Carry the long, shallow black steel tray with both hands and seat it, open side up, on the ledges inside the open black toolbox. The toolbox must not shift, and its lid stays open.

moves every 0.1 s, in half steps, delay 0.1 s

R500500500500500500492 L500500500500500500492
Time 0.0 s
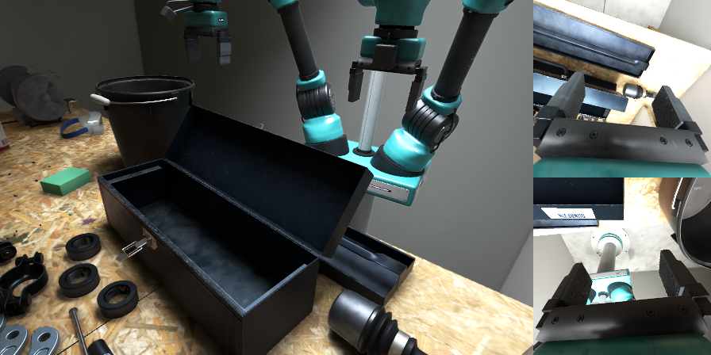C527 R465526458500600500418500557094 L555534393500600500582500442094

R503502500500498500500 L501502502500502500500
R510506502498494501483 L504508502500506500486
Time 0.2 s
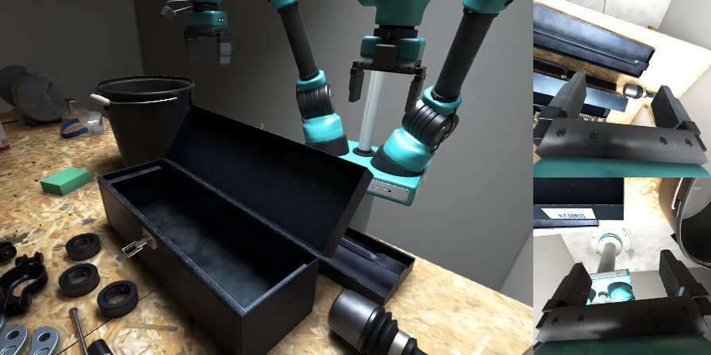C527 R465526458500600500418500557094 L555534393500600500582500442087

R523514502500488503500 L510516502497514500500
R534522503500482506475 L513526502494524500491
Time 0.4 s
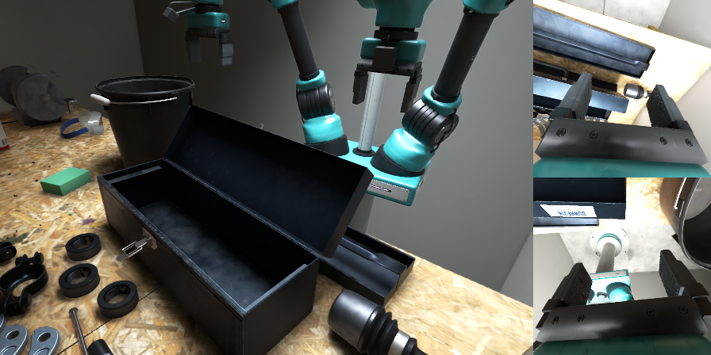C527 R467527459500600499416500554094 L556536393500600500580500439078

R548532498499474508500 L514538501492532499500
R559542495499466508479 L516548500492540499492
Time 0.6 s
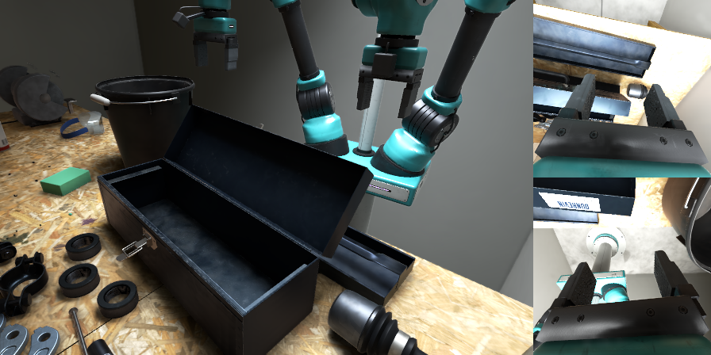C527 R471530459497600499412498547077 L557539394500600498573498431069

R563552488501462510500 L515556495492546499500
R561556482499460511488 L509558489489548499491
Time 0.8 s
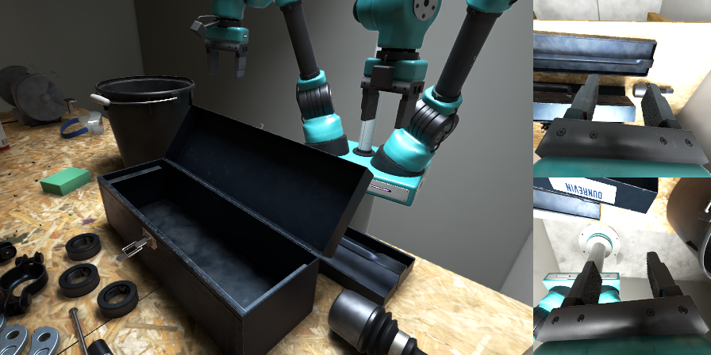C527 R478535458494600499406495535060 L559545394500600494561496421061

R559558476498460510500 L504560483489548499500
R553560470498462510500 L499558483489548499500
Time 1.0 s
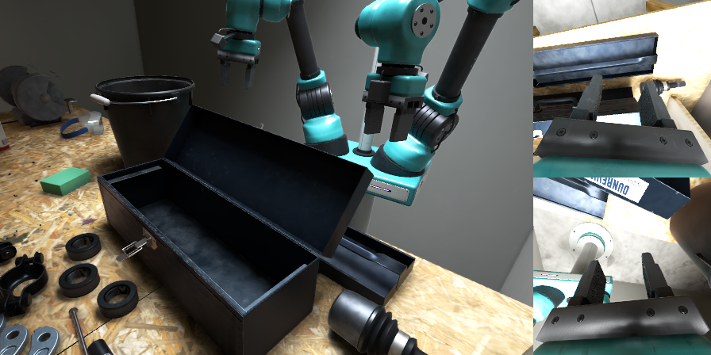C527 R485542456490599497402490520051 L560551392499600490545492411052

R548562464499462511500 L496558480489548499500
R543562461499460511500 L495554478492546499500
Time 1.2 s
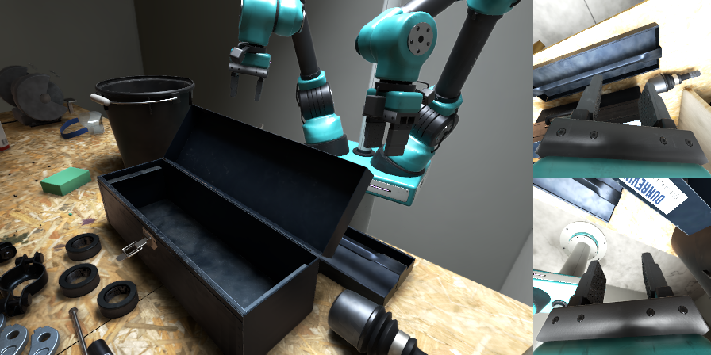C527 R490548452486599495401486506051 L559558390497599487528488405052

R538564455498460510500 L490556477492548499500
R532566454498462510500 L489556475489548499500
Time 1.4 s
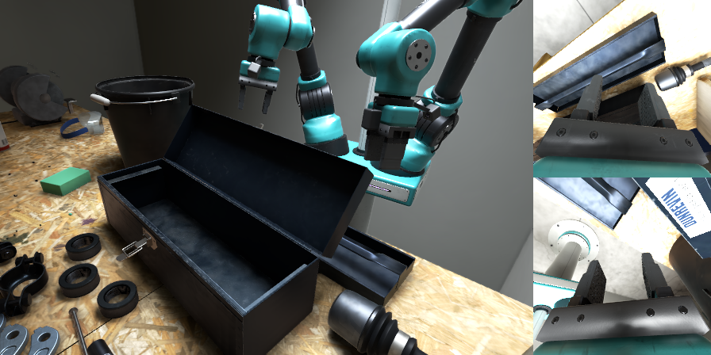C527 R495555448483598492402482490051 L559564388495599484510485402052

R528566453498462510500 L489554475489546499500
R522568449498460510500 L486554475489546499500
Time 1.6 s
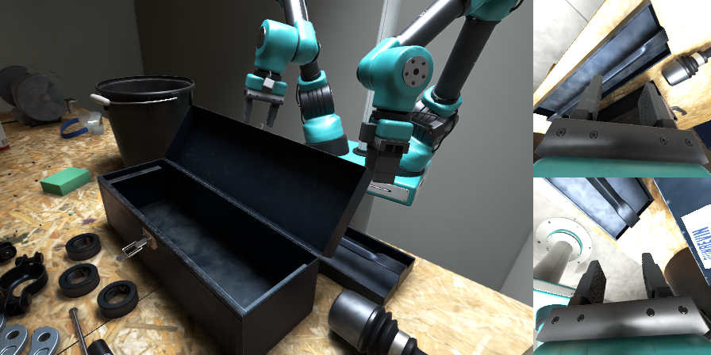C527 R498563442480597489405478476051 L557570385492598482491481402052

R517568452498460510500 L486552475490546501500
R512570450499460511500 L484554475490548501500
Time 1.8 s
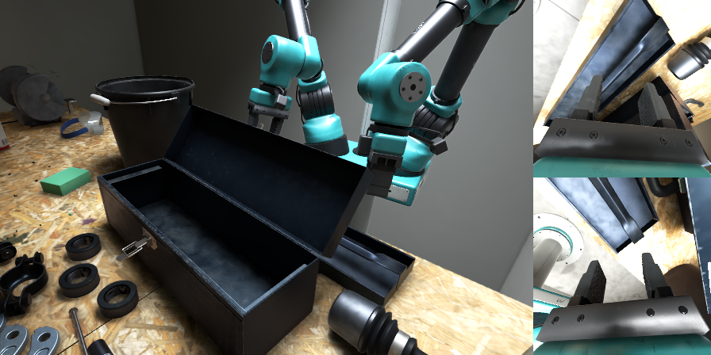C527 R501570437479597485411475462051 L556576382489597479474477406052

R506566455499464511500 L483548477490544501500
R502566459499466508500 L485548479492542499500
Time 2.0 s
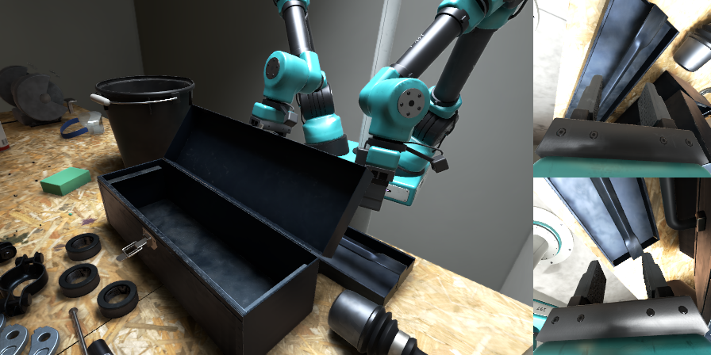C527 R502578431477596482419471449051 L554582379485596478458474413052

R497556469498472507500 L490540485492536499500
R493546477498478507500 L492534488493528498500
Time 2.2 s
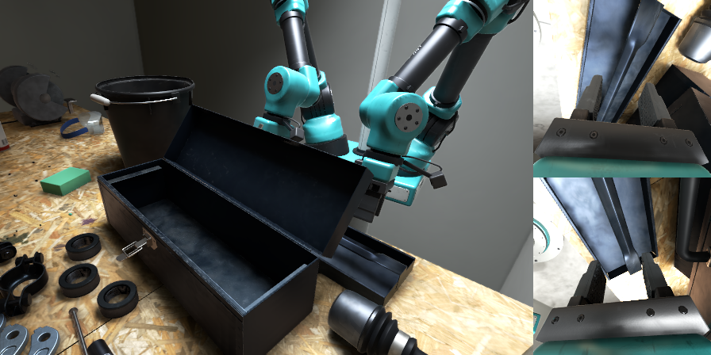C527 R502585427477595479427469440051 L552587377482596478445472422052

R493534485498482504500 L494524492494520500500
R494522492498488501500 L493514495497512500500
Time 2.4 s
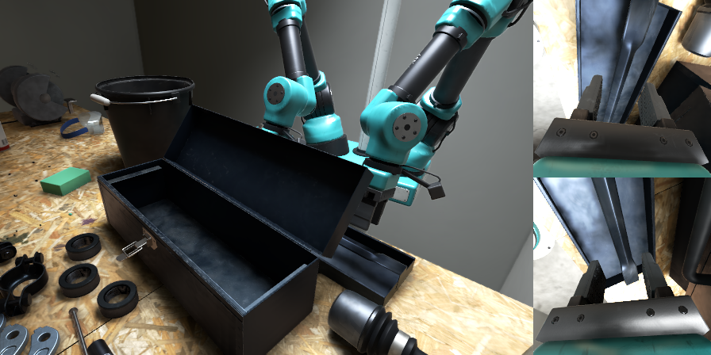C527 R501590425476594477432467434051 L552591376480595478437470428052

R496510498 L499506498498506501500
hold
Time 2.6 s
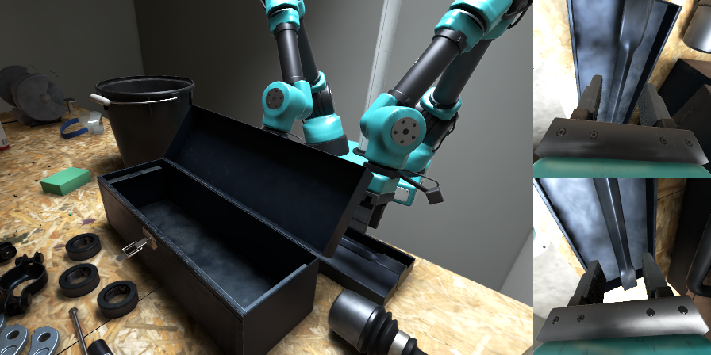C527 R501592425477594475435466432051 L551592376479595478435469431052

hold
hold
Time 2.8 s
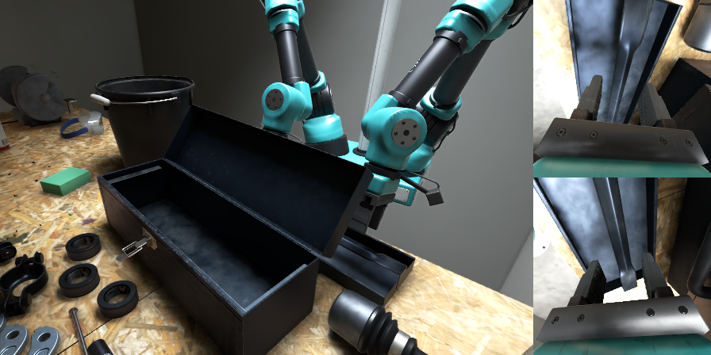C527 R501592425477594475435466432051 L551592376478595478434469431052

R499500498
R497504497 L499506498
R496512495 L496514495
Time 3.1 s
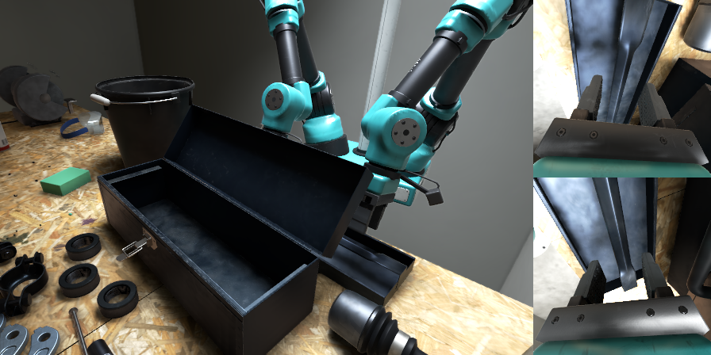C527 R501592424477594475435466432051 L551592376478595477434469431052

R494528492 L494528492
R491540489501500502497 L489540491500500500497
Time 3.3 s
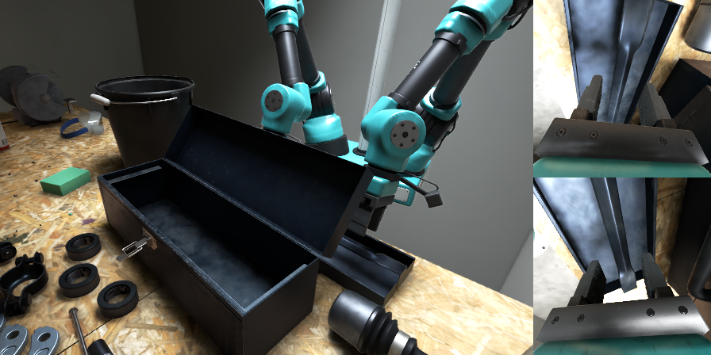C527 R500593424477594475435466432051 L551593375478595477434469431052

R488544489 L489546491
R489546491500500500497 L492548491502500499497
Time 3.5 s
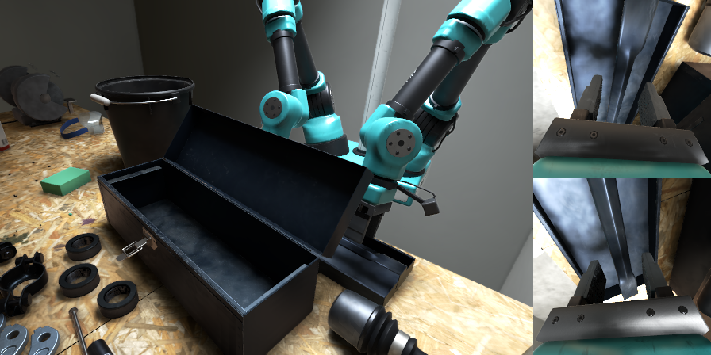C527 R499597423476594476435466432051 L550598374479595478434469431049

R497540497503500495497 L496540495505502496500
R505528506508502491500 L503528503508502494497
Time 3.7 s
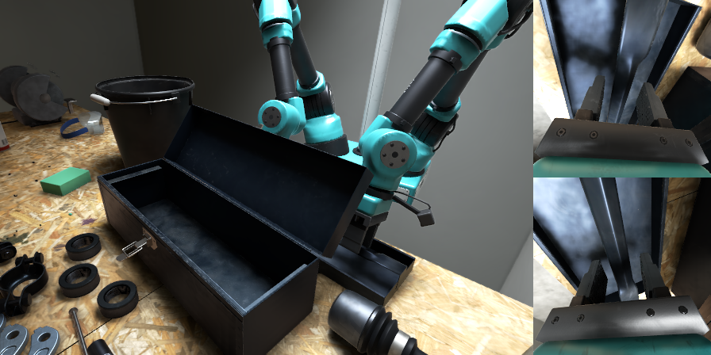C527 R498603422476594476435466432048 L549603373479595478434470431046

R517514517512504487497 L513516512511502488500
R525506526518504484500 L518506518514504485497
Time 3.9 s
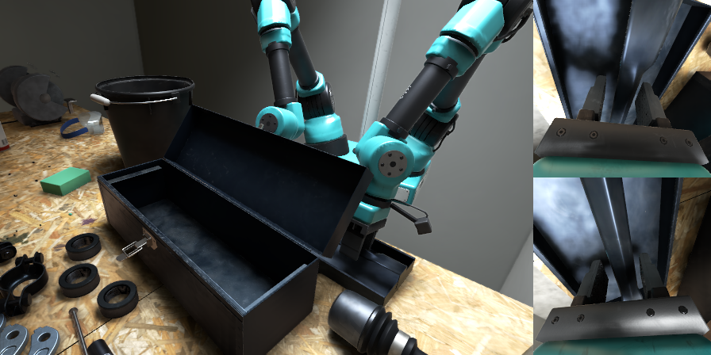C527 R499606422479596479433471432045 L549606374481596481433473431043

R529504528518504484497 L521502522515504484500
R528504526515504484500 L520502520514504485497
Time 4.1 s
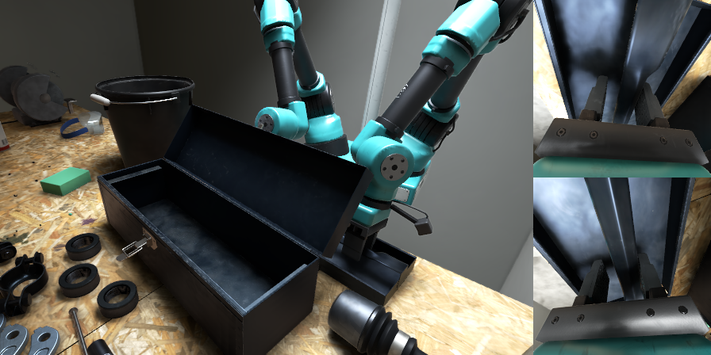C527 R501607425485598485431479431042 L551607375486598486431480431040

R520502520512502487497 L514502517509502489500
R513500510506500492500 L508500509506502495497
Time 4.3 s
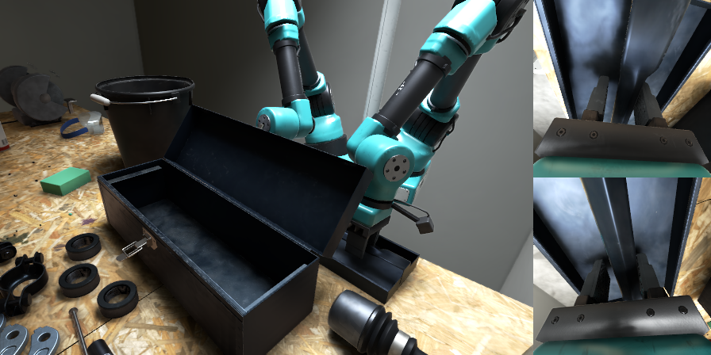C527 R504607428491599491429487431040 L554607378491599492429488431037

R505500503503500497497
L500500500502500499500
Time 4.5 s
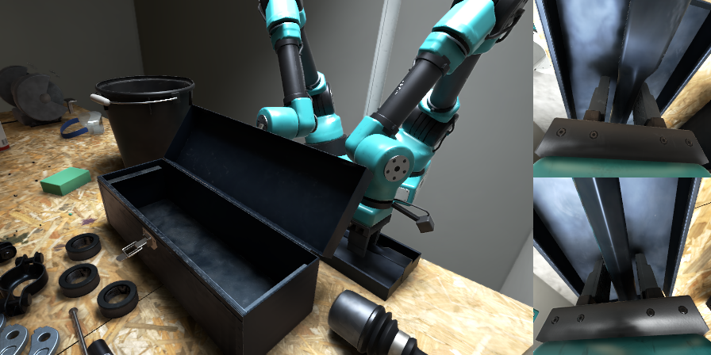C527 R506607429494600494428491431037 L555607379494600494428491431034

R500500500
R500500500500500500497 L500500500500500500497
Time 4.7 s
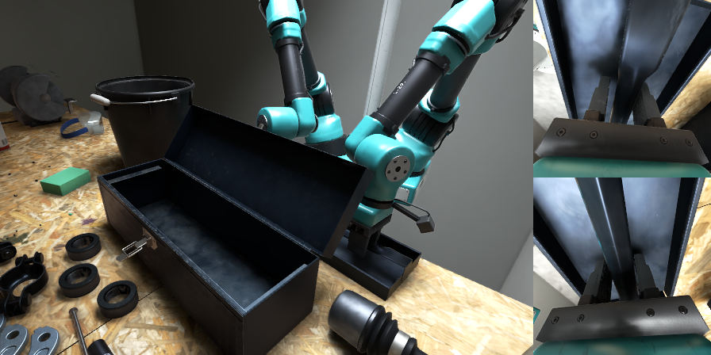C527 R506607429494600494428492431034 L555607379494600495428492431034

hold
R500500500500500500497 L500500500500500500497
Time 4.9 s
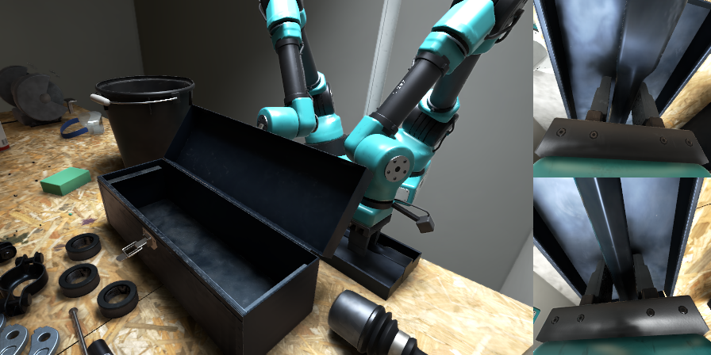C527 R506607429494600495428492431031 L554607379494600495428492431031

hold
R500500500500500500497 L500500500500500500497
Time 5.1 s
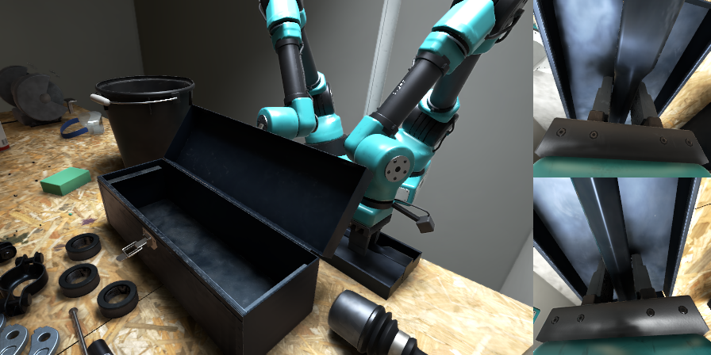C527 R506607429494600495428492431028 L555607379494600495428492431028

hold
R500500500500500500497 L500500500500500500497
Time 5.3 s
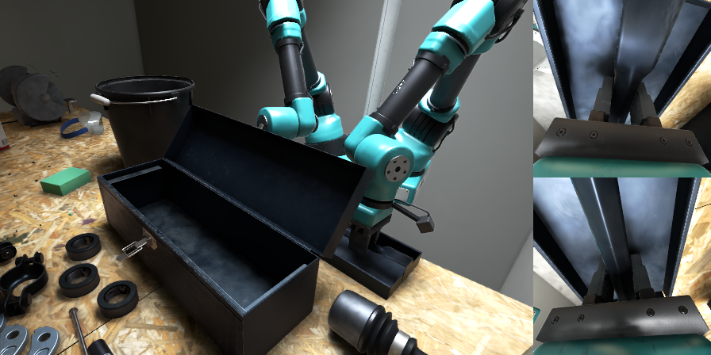C527 R506607429494600495428492431027 L555607379494600495428492431027

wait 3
R500494503 L501494502
R500486506 L502486506
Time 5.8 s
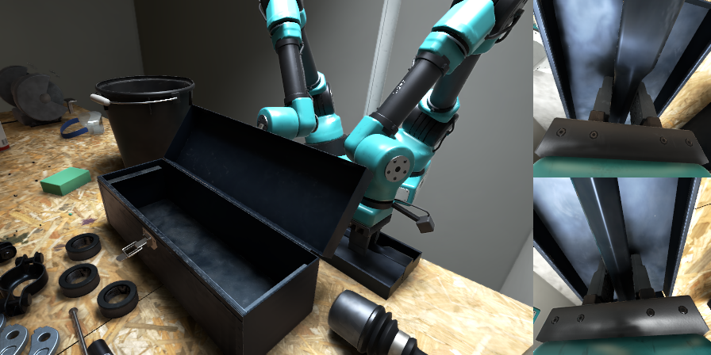C527 R506607429494600495428492431026 L555607379494600495428492431027

R502464509 L505464509
R505446515 L506446513
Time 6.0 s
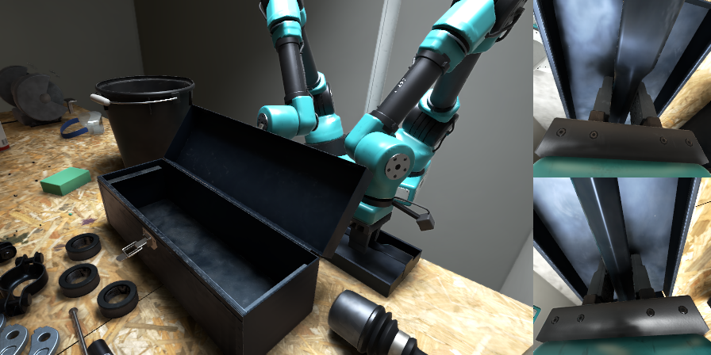C527 R506605430494600495428492431026 L555606380494600495428492431027

R507426520 L508430519
R507420520 L511420522500498500500
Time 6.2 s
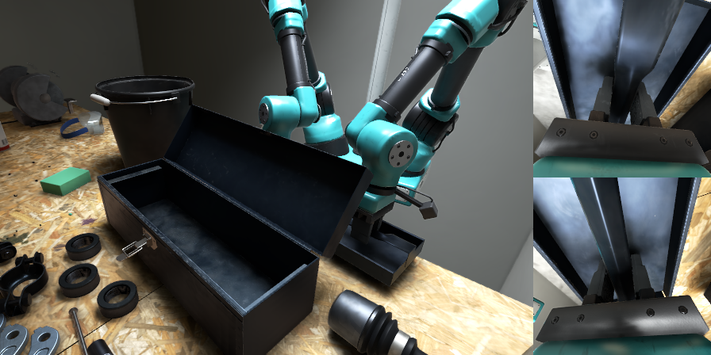C527 R507599432494600495428492431026 L555599382494600495428492431027

R506426519 L510424521
R504440517 L507438518
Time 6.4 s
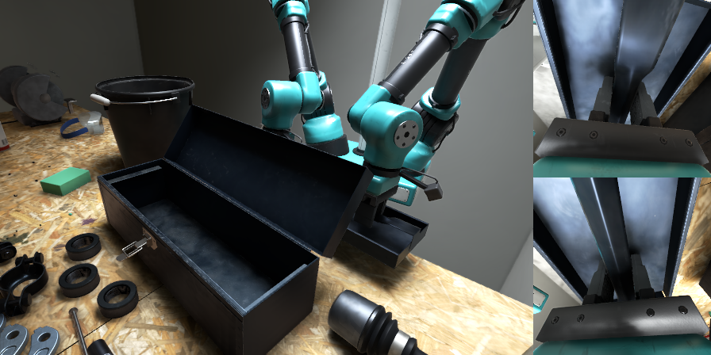C527 R508590434494600495429492430026 L557591384494600495429492430027

R503458513 L505458512
R501474507 L502474506
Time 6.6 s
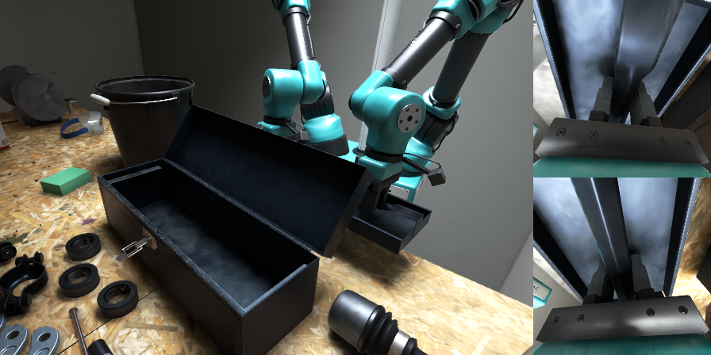C527 R508585436494600494429492430026 L557585386494600495429492430027

hold
R500494500 L502494499
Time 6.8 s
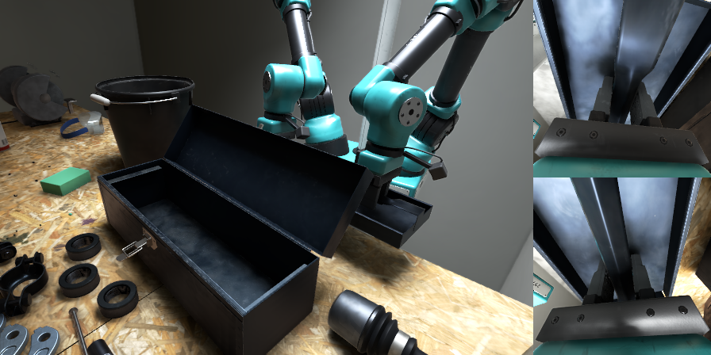C527 R508583437494600495429492430026 L557584386494600495429492430027

L502496499
hold
hold
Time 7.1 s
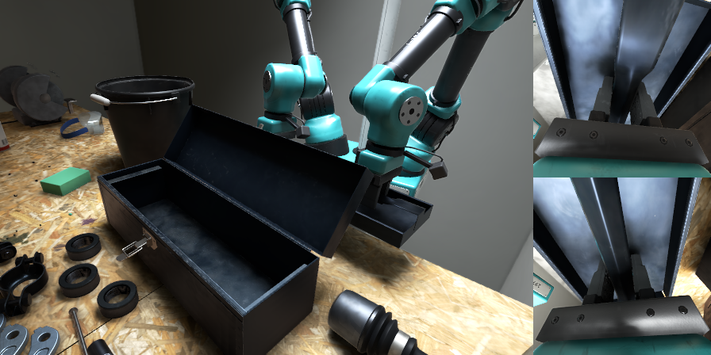C527 R508583437494600495429492430026 L557584386494600495429492430027

R498492501 L500492500
R500484503 L501484502
R500470506 L502470506
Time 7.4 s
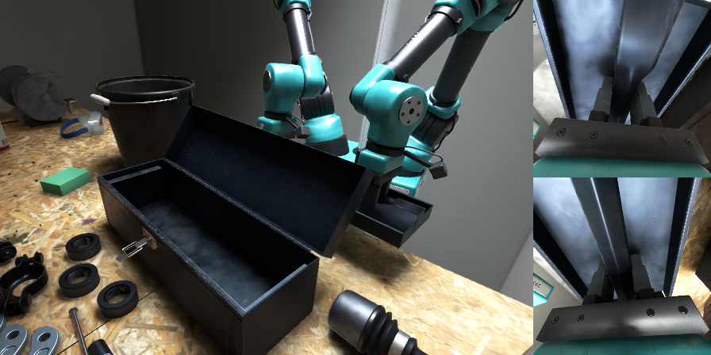C527 R508583437494600495429492430026 L557583387494600495429492430027

R501456510 L502456509
R502438514 L503438513
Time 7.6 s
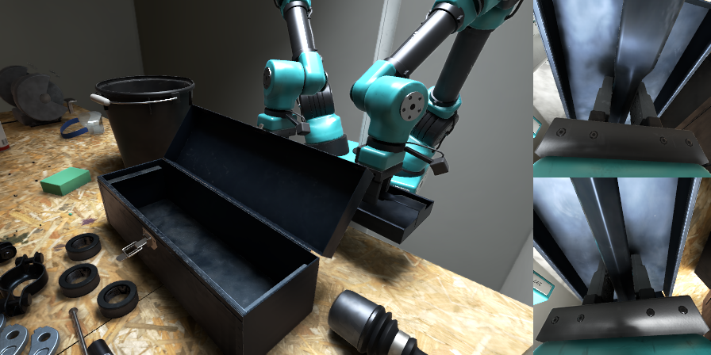C527 R509580437494600495429492430026 L558581387494600495429492430027

R501420517 L503420516
R497410518 L500410518
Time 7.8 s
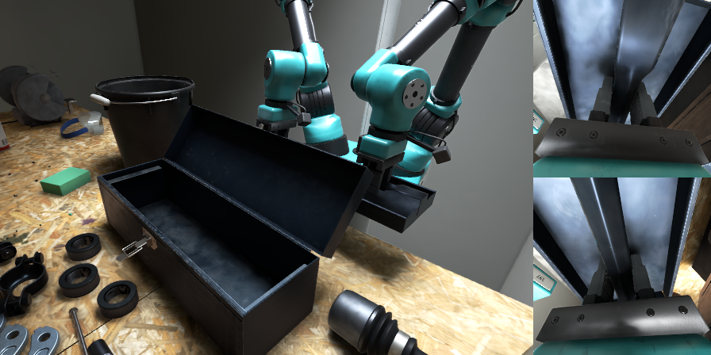C527 R509574439494600495429492430026 L558575389494600495429492430027

R495404515 L497404515
R488404510 L489404509498500501500
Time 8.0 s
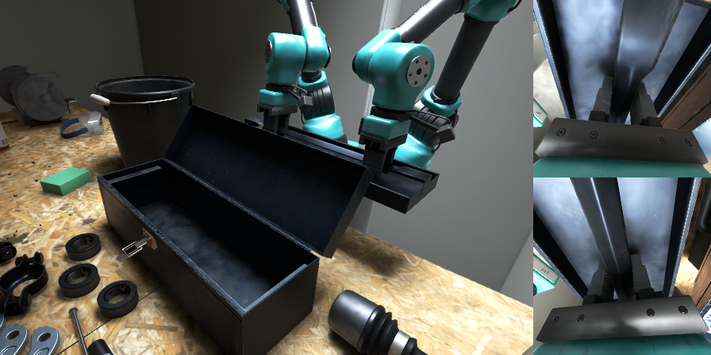C527 R509565441494600495429492430027 L558565391494600495429492430027

R480408501498502501500 L482408500
R468412490 L470410489497500503500
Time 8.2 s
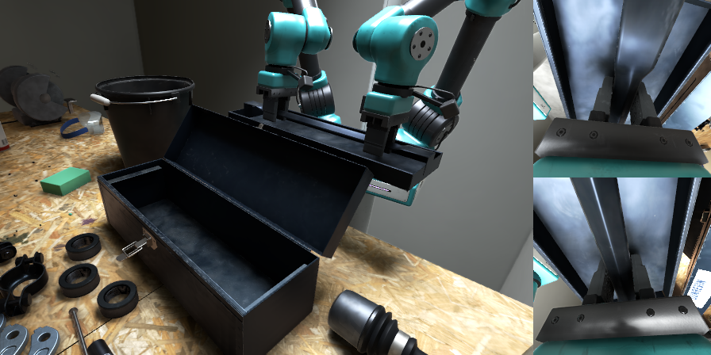C527 R508555442494600495429492430027 L557555392494600495429492430027

R459420483498502501500 L462420480
R448432473498502501500 L450432472497500503500
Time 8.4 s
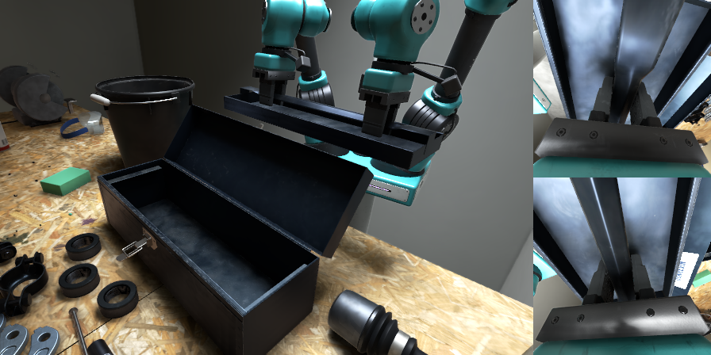C527 R505545441493600494429491430027 L554546391494600494429491430027

R440446464498502501500 L442446463497500503500
R431464456497502503500 L434464454497500503500
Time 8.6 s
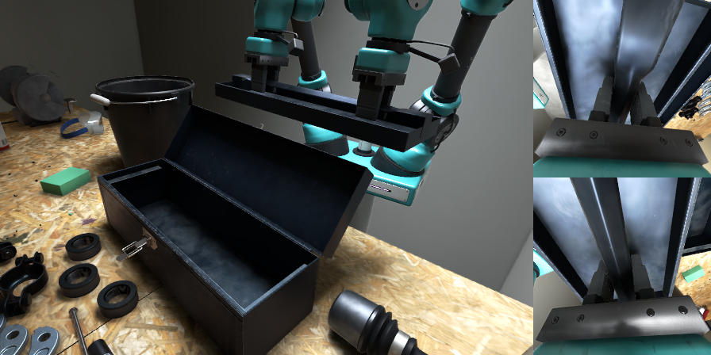C527 R499538438492599493429490430027 L548538388493600493429490430027

R426478450 L429476448495500504500
R420488447497502503500 L424488444
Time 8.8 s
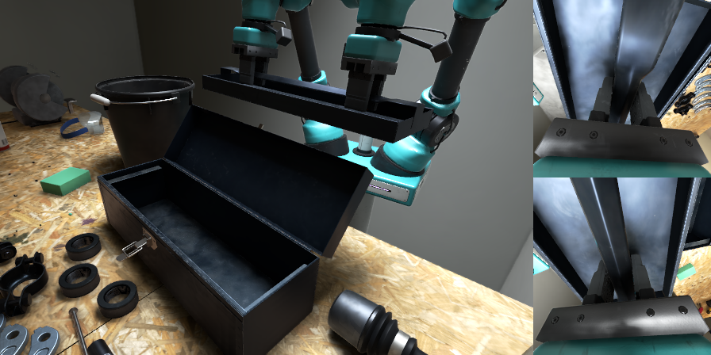C527 R492534433492599492429489430026 L541534383492599493429489431027

R418492444 L421492441495500504500
R418496444497502503500 L421496441
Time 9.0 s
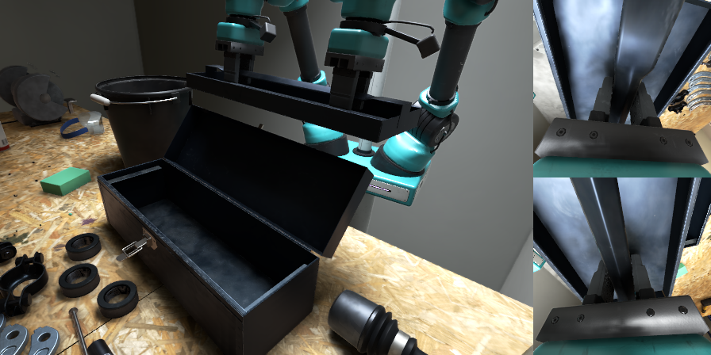C527 R484532427491599491430487430026 L533533377491599492429488431027

R422500446 L424500442495500504500
R423510447497502503500 L425510443495500504500
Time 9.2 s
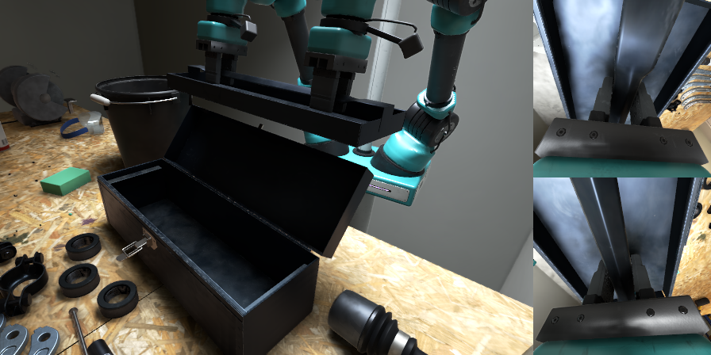C527 R475532421490599490430486430026 L524532371490599491429487431027

R429522450498502504500 L430522446495500504500
R434536456498502504500 L436536452495500504500
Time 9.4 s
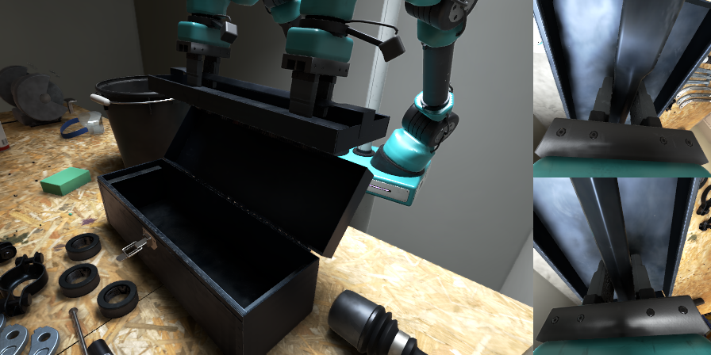C527 R466533415489599489430485430026 L515534365489599490429485431027

R438550461497502503500 L440550454494500505500
R442562466497502503500 L444562459
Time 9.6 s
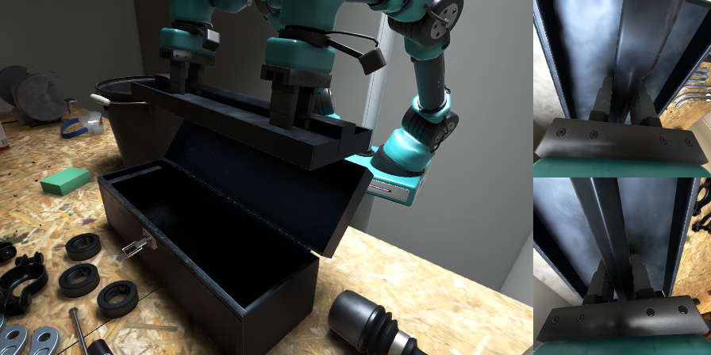C527 R459537410488599488430483430026 L508537360488599489429484431027

R449568468498502504500 L451570461494500505500
R454574471498502504500 L457574465
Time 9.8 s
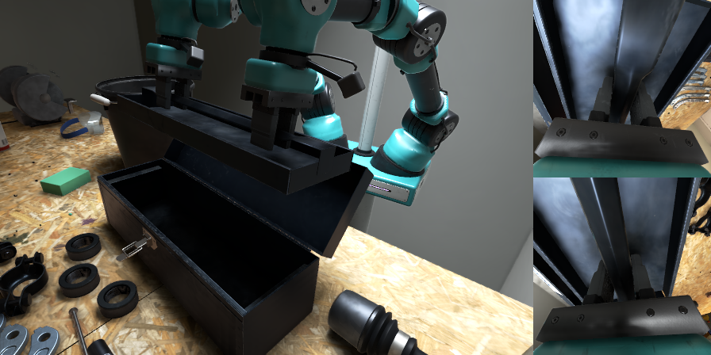C527 R453544406487598487430481431026 L502544356487598488430482431027

R461574476497502503500 L464572470494500502500
R470568481 L474566475
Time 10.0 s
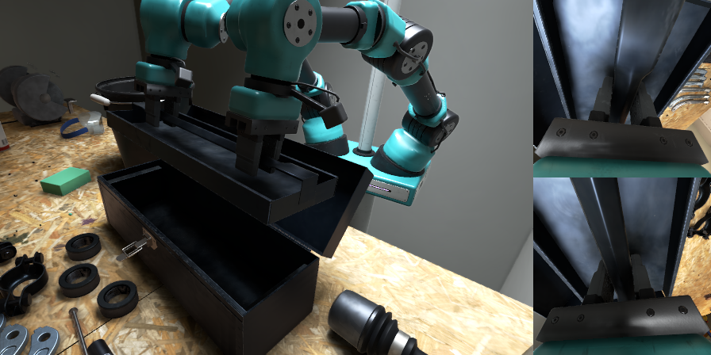C527 R448552402485598486431479431026 L497553352485598487430480431027

R479560484 L482562479
R487550490 L487550485
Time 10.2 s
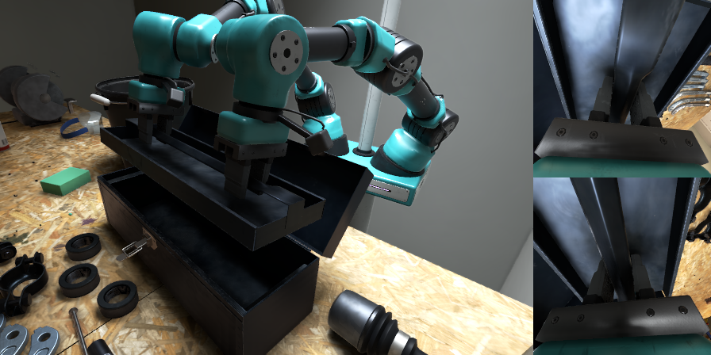C527 R444560400485598485431479431026 L493560350485598486430480432027

R490536495 L494536490
R496518498 L499520493
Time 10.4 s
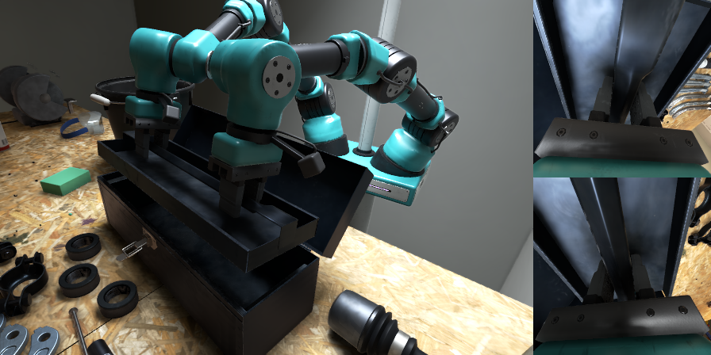C527 R443567398485598485431479431026 L491567349485598486430480432027

R497510500 L500510494
L502502496
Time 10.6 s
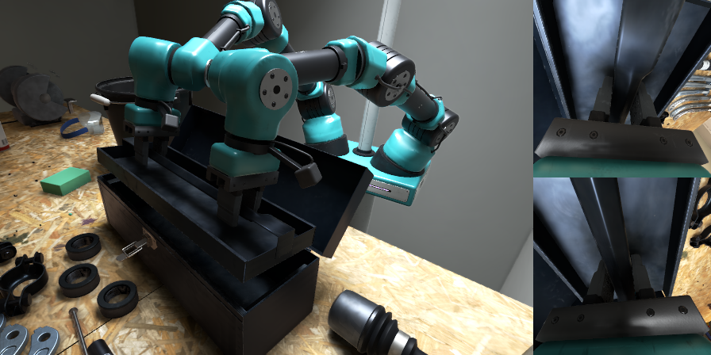C527 R442570398485598485431478431026 L491570348485598486430480432027

hold
hold
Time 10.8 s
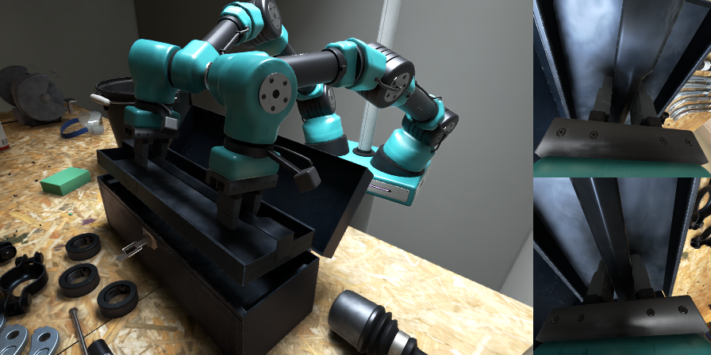C527 R442570398485598485431478431026 L491570348485598486430480432027

hold
R500502503 L502502496
R498508501503502500500 L502510496500500500500
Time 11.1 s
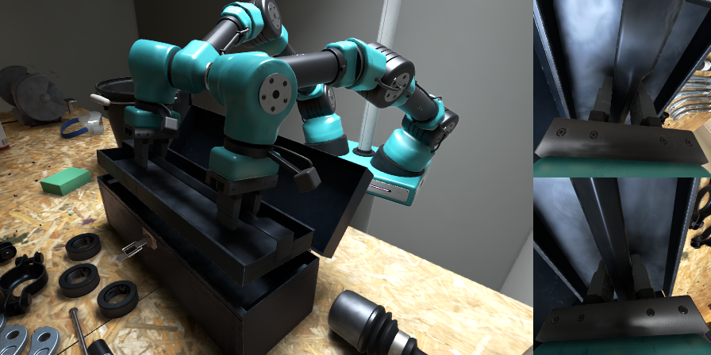C527 R442570398485598485431478431026 L491571348485598486430479432027

R500514503506502498500 L502516496500500497500
R501516504505502496500 L503518497502500496500
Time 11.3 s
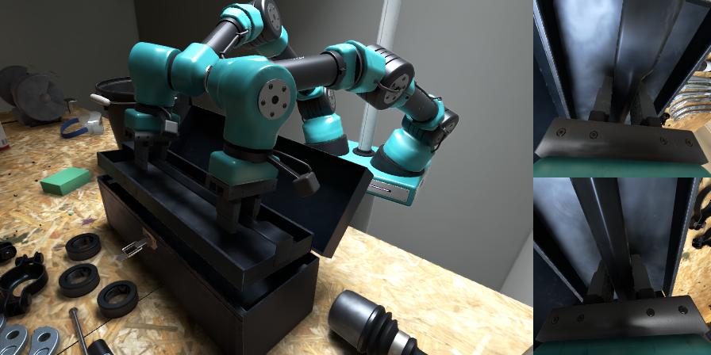C527 R442572398485598486431479431026 L491573348485598487430480431027

R501516504505502496500 L504516499502500496500
R504514505 L507514499
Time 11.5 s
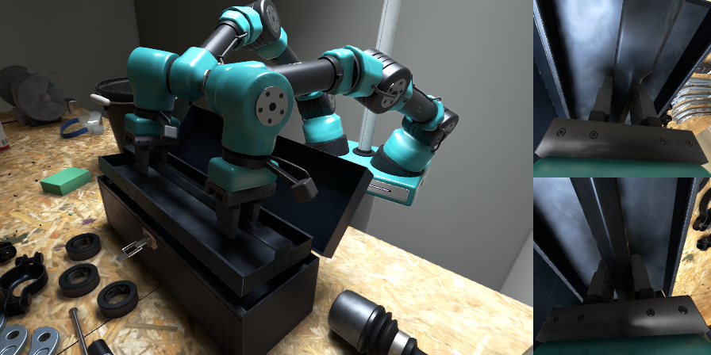C527 R442574398487598487430482431026 L491575348486598489429482431027

R505508506 L508508501
R506502508502502499500 L508502503499500498500
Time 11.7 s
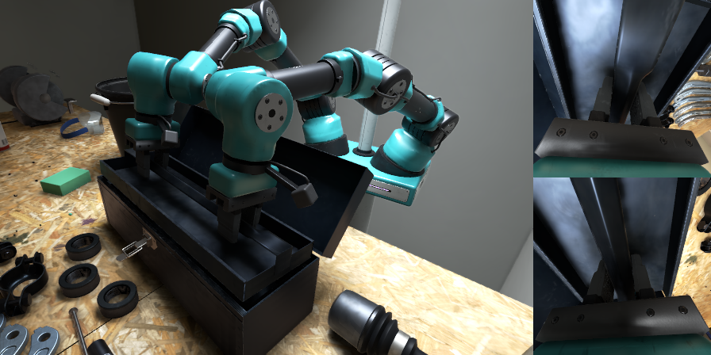C527 R442576398487598488430482431026 L491577349487599489429483431027

R504500507503502497500 L507502502500500497500
R501502504 L504504499
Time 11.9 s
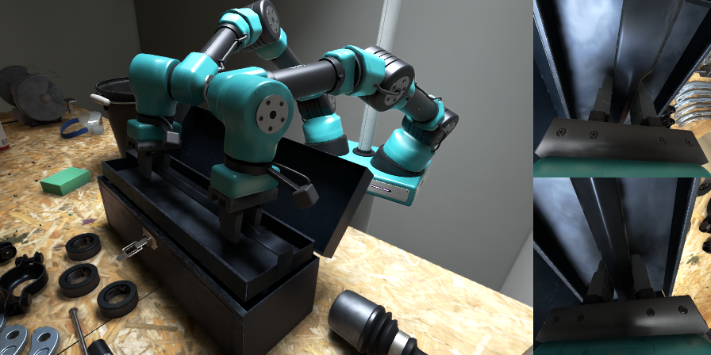C527 R443577399488599488430483431026 L492577349488599489429484431027

R500506500503502497500 L502508496502500496500
R500508500505502496500 L502508496
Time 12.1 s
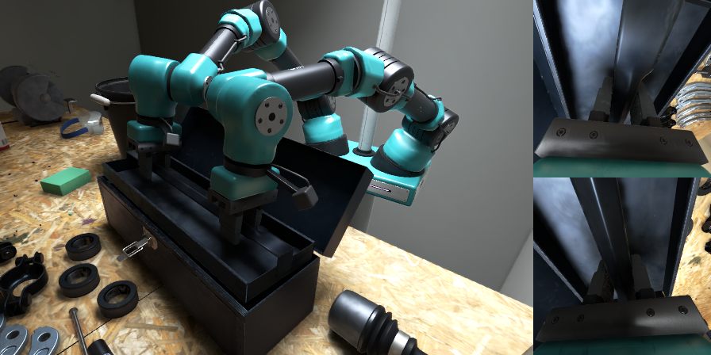C527 R443578399489599489430484431026 L492578349488599490429485431027

R498508501505502496500 L502510496502500496500
R498504501 L502504496
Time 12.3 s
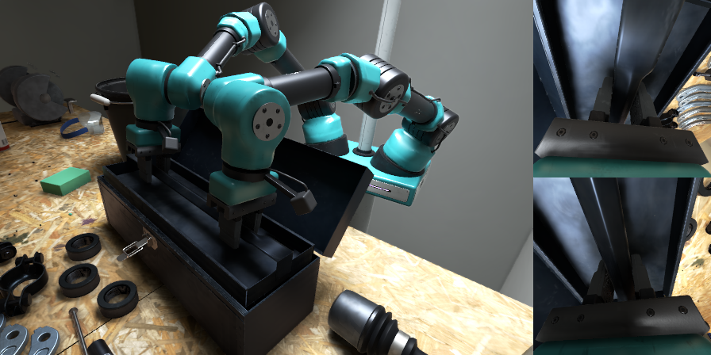C527 R443579399490599490430486430026 L492579349490599491429487431027

R497506500 L500508494
R498502501 L502504496
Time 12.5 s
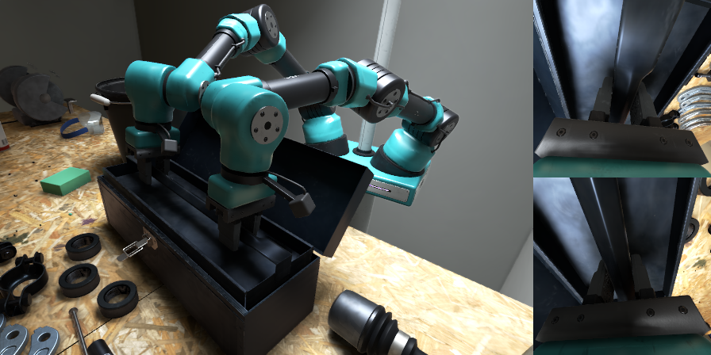C527 R443580399491599491429487430026 L491581349491599492429488431027

R498500501
hold
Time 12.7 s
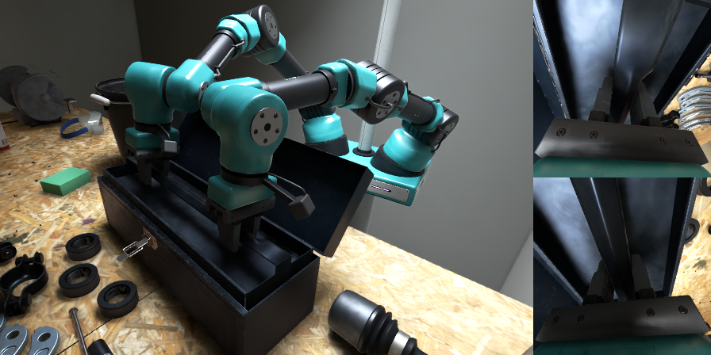C527 R443580399491599491429487430026 L491581349491599492429488431027

hold
R498502501501502502513 L502504496500500500513
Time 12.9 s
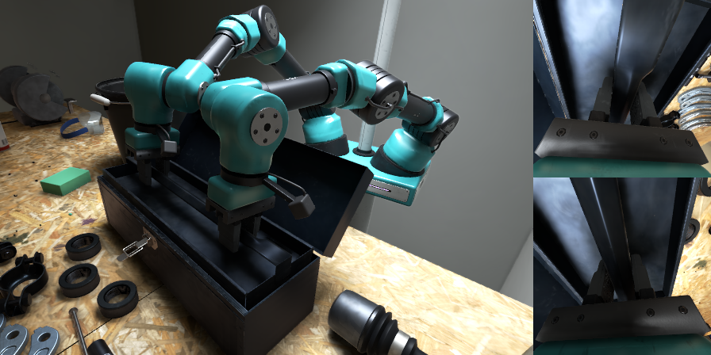C527 R443580398491599491430488430026 L491581349491599492429488431027

hold
hold
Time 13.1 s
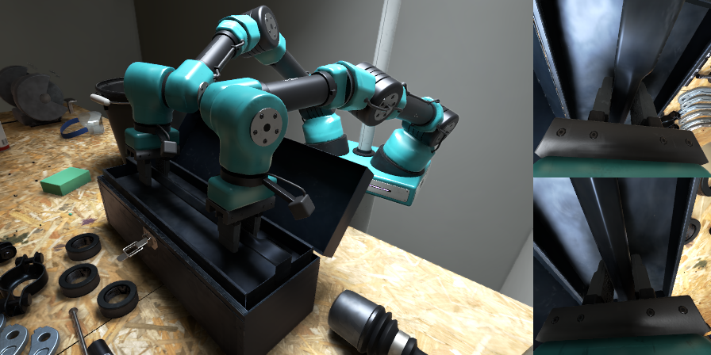C527 R442581399491599492429488430027 L491581349491599493429489431032

hold
hold
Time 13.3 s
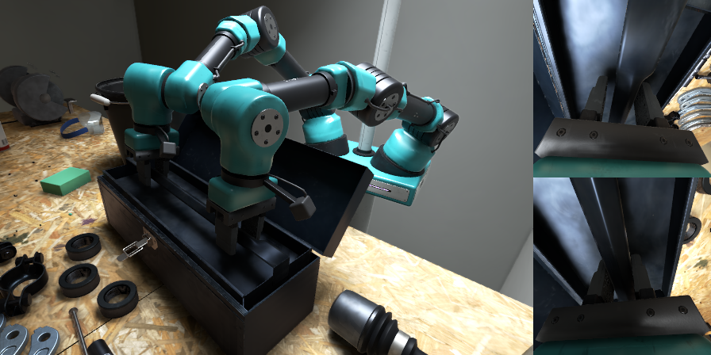C527 R442581399491599492429488430026 L492581348491599493429488431040

hold
hold
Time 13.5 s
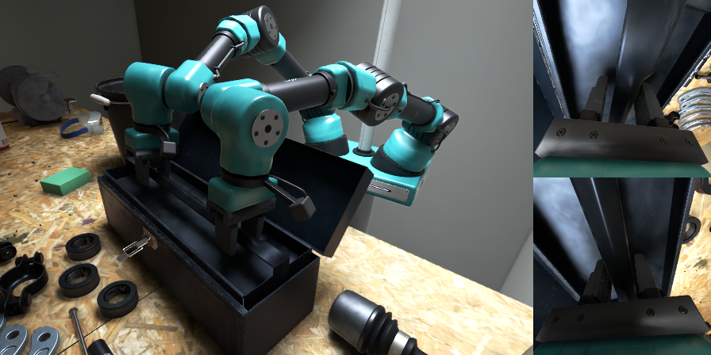C527 R442581399491599492429488431038 L492581348491599492429488431040

hold
R502500499500500500512 L500498500499500498512
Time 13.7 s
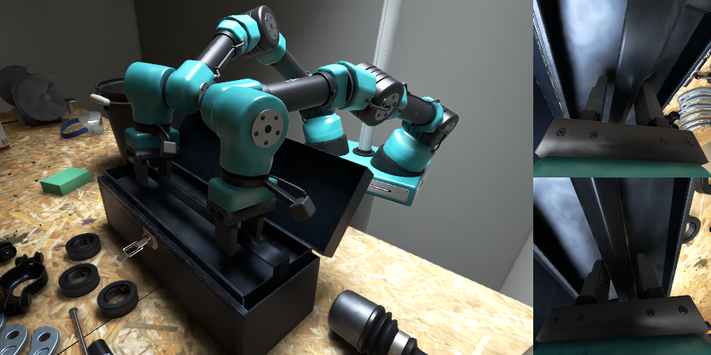C527 R442581399490599492429488431039 L492581348491599492429488431040

R502494499 L500492500497500500500
R501484502498500501500 L501484502
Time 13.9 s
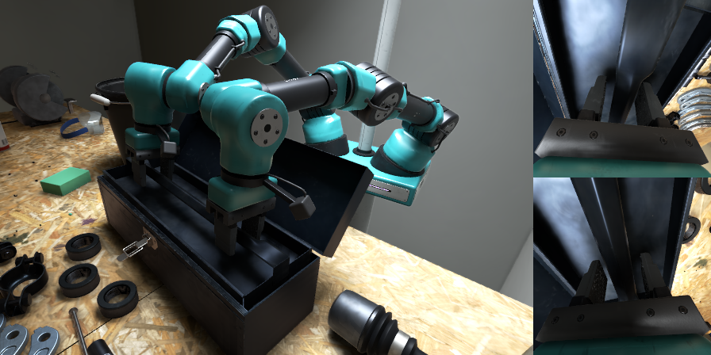C527 R442580399491599492429488431051 L491581348491599492429488431047

R503464503496500501500 L504464502497500503500
R504444505494500502500 L504444505495500504500
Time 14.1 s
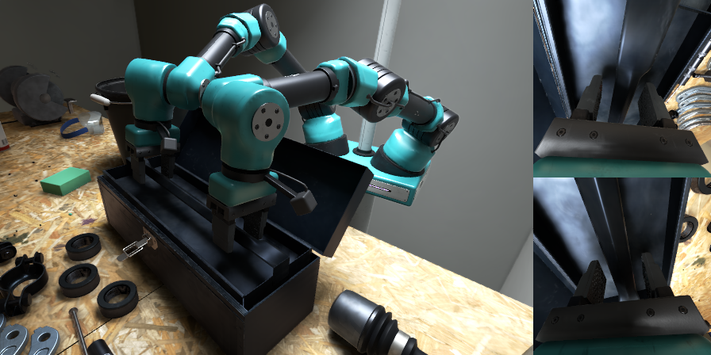C527 R443578399490599491429487431051 L492579348491599491429487431052

R507426505494500505500 L507424505494500505500
R507420505494500505500 L507420505494500505500
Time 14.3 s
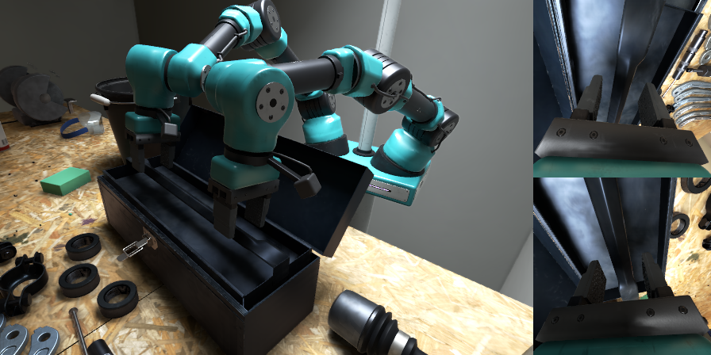C527 R443571399489599489429484431051 L492571349489599489429484431052

R507424505495500504500 L507424505494500505500
R505436506495500504500 L504436505495500504500
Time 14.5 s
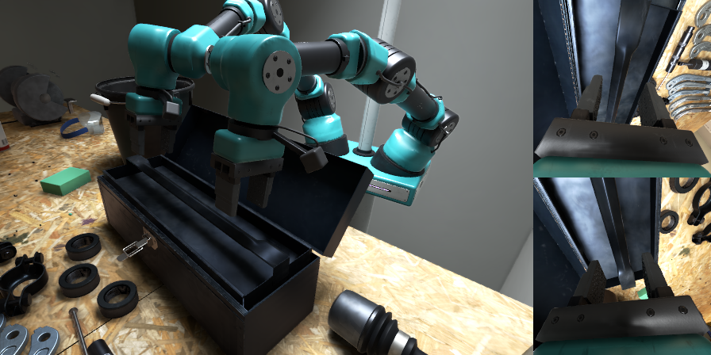C527 R444562400487598486430481432051 L493562349487598486430481432052

R504456502 L504456505497500503500
R501476502497500500500 L503476503
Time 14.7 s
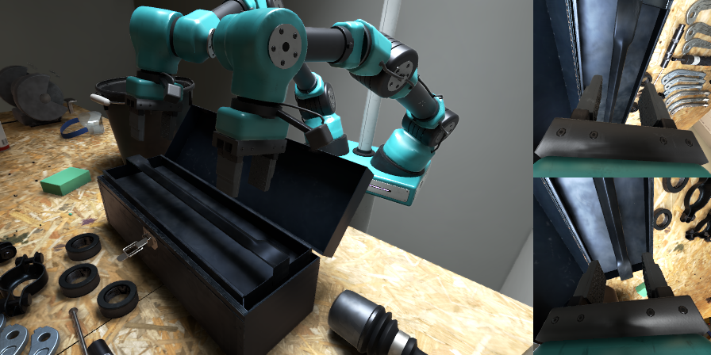C527 R445555400485598485430479432051 L494556350485598485430479432052

R500492500
hold
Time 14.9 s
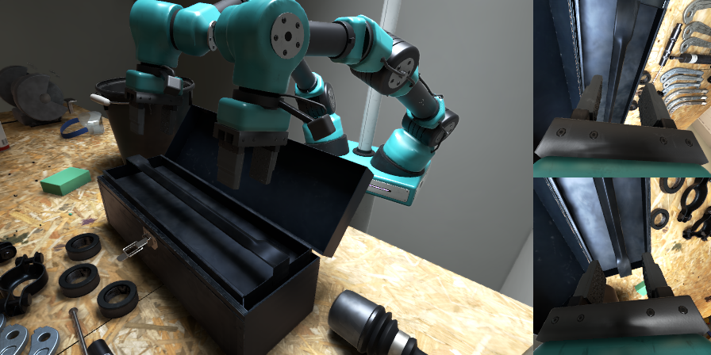C527 R445553400486598484430479432051 L494554350485598484430479432052

hold
hold
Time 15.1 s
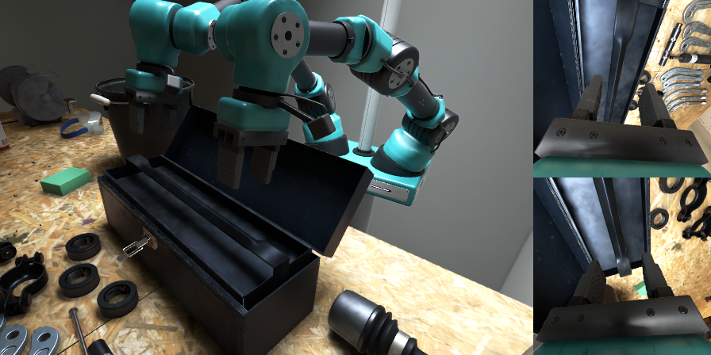C527 R445553400486598484430479432051 L494554350485598485430479432052

hold
hold
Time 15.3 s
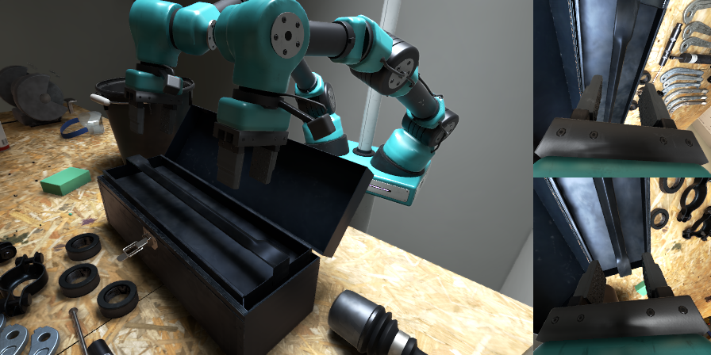C527 R445553400486598484430479432051 L494554350485598485430479432052

hold
hold
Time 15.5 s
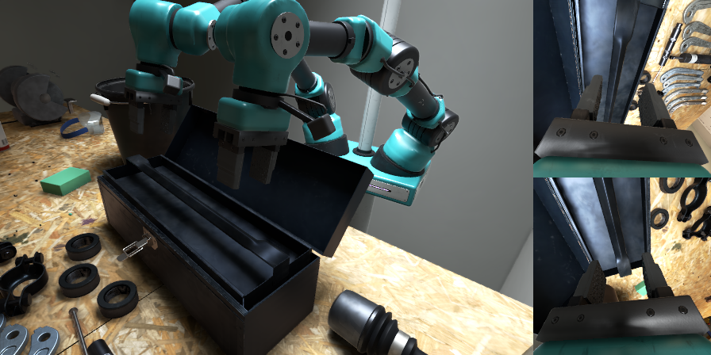C527 R445553400486598484430479432051 L494554350485598485430479432052

hold
hold
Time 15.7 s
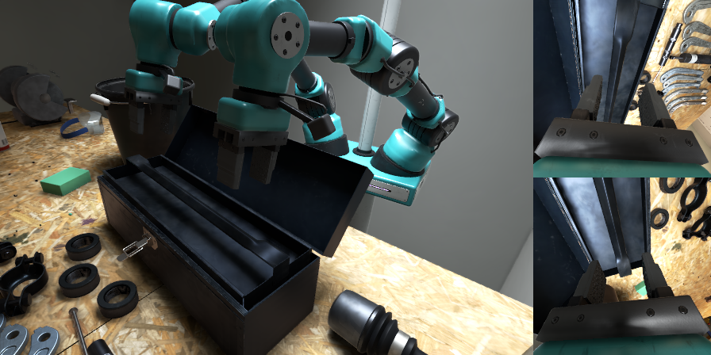C527 R445553400486598484430479432051 L494554350485598485430479432052

done
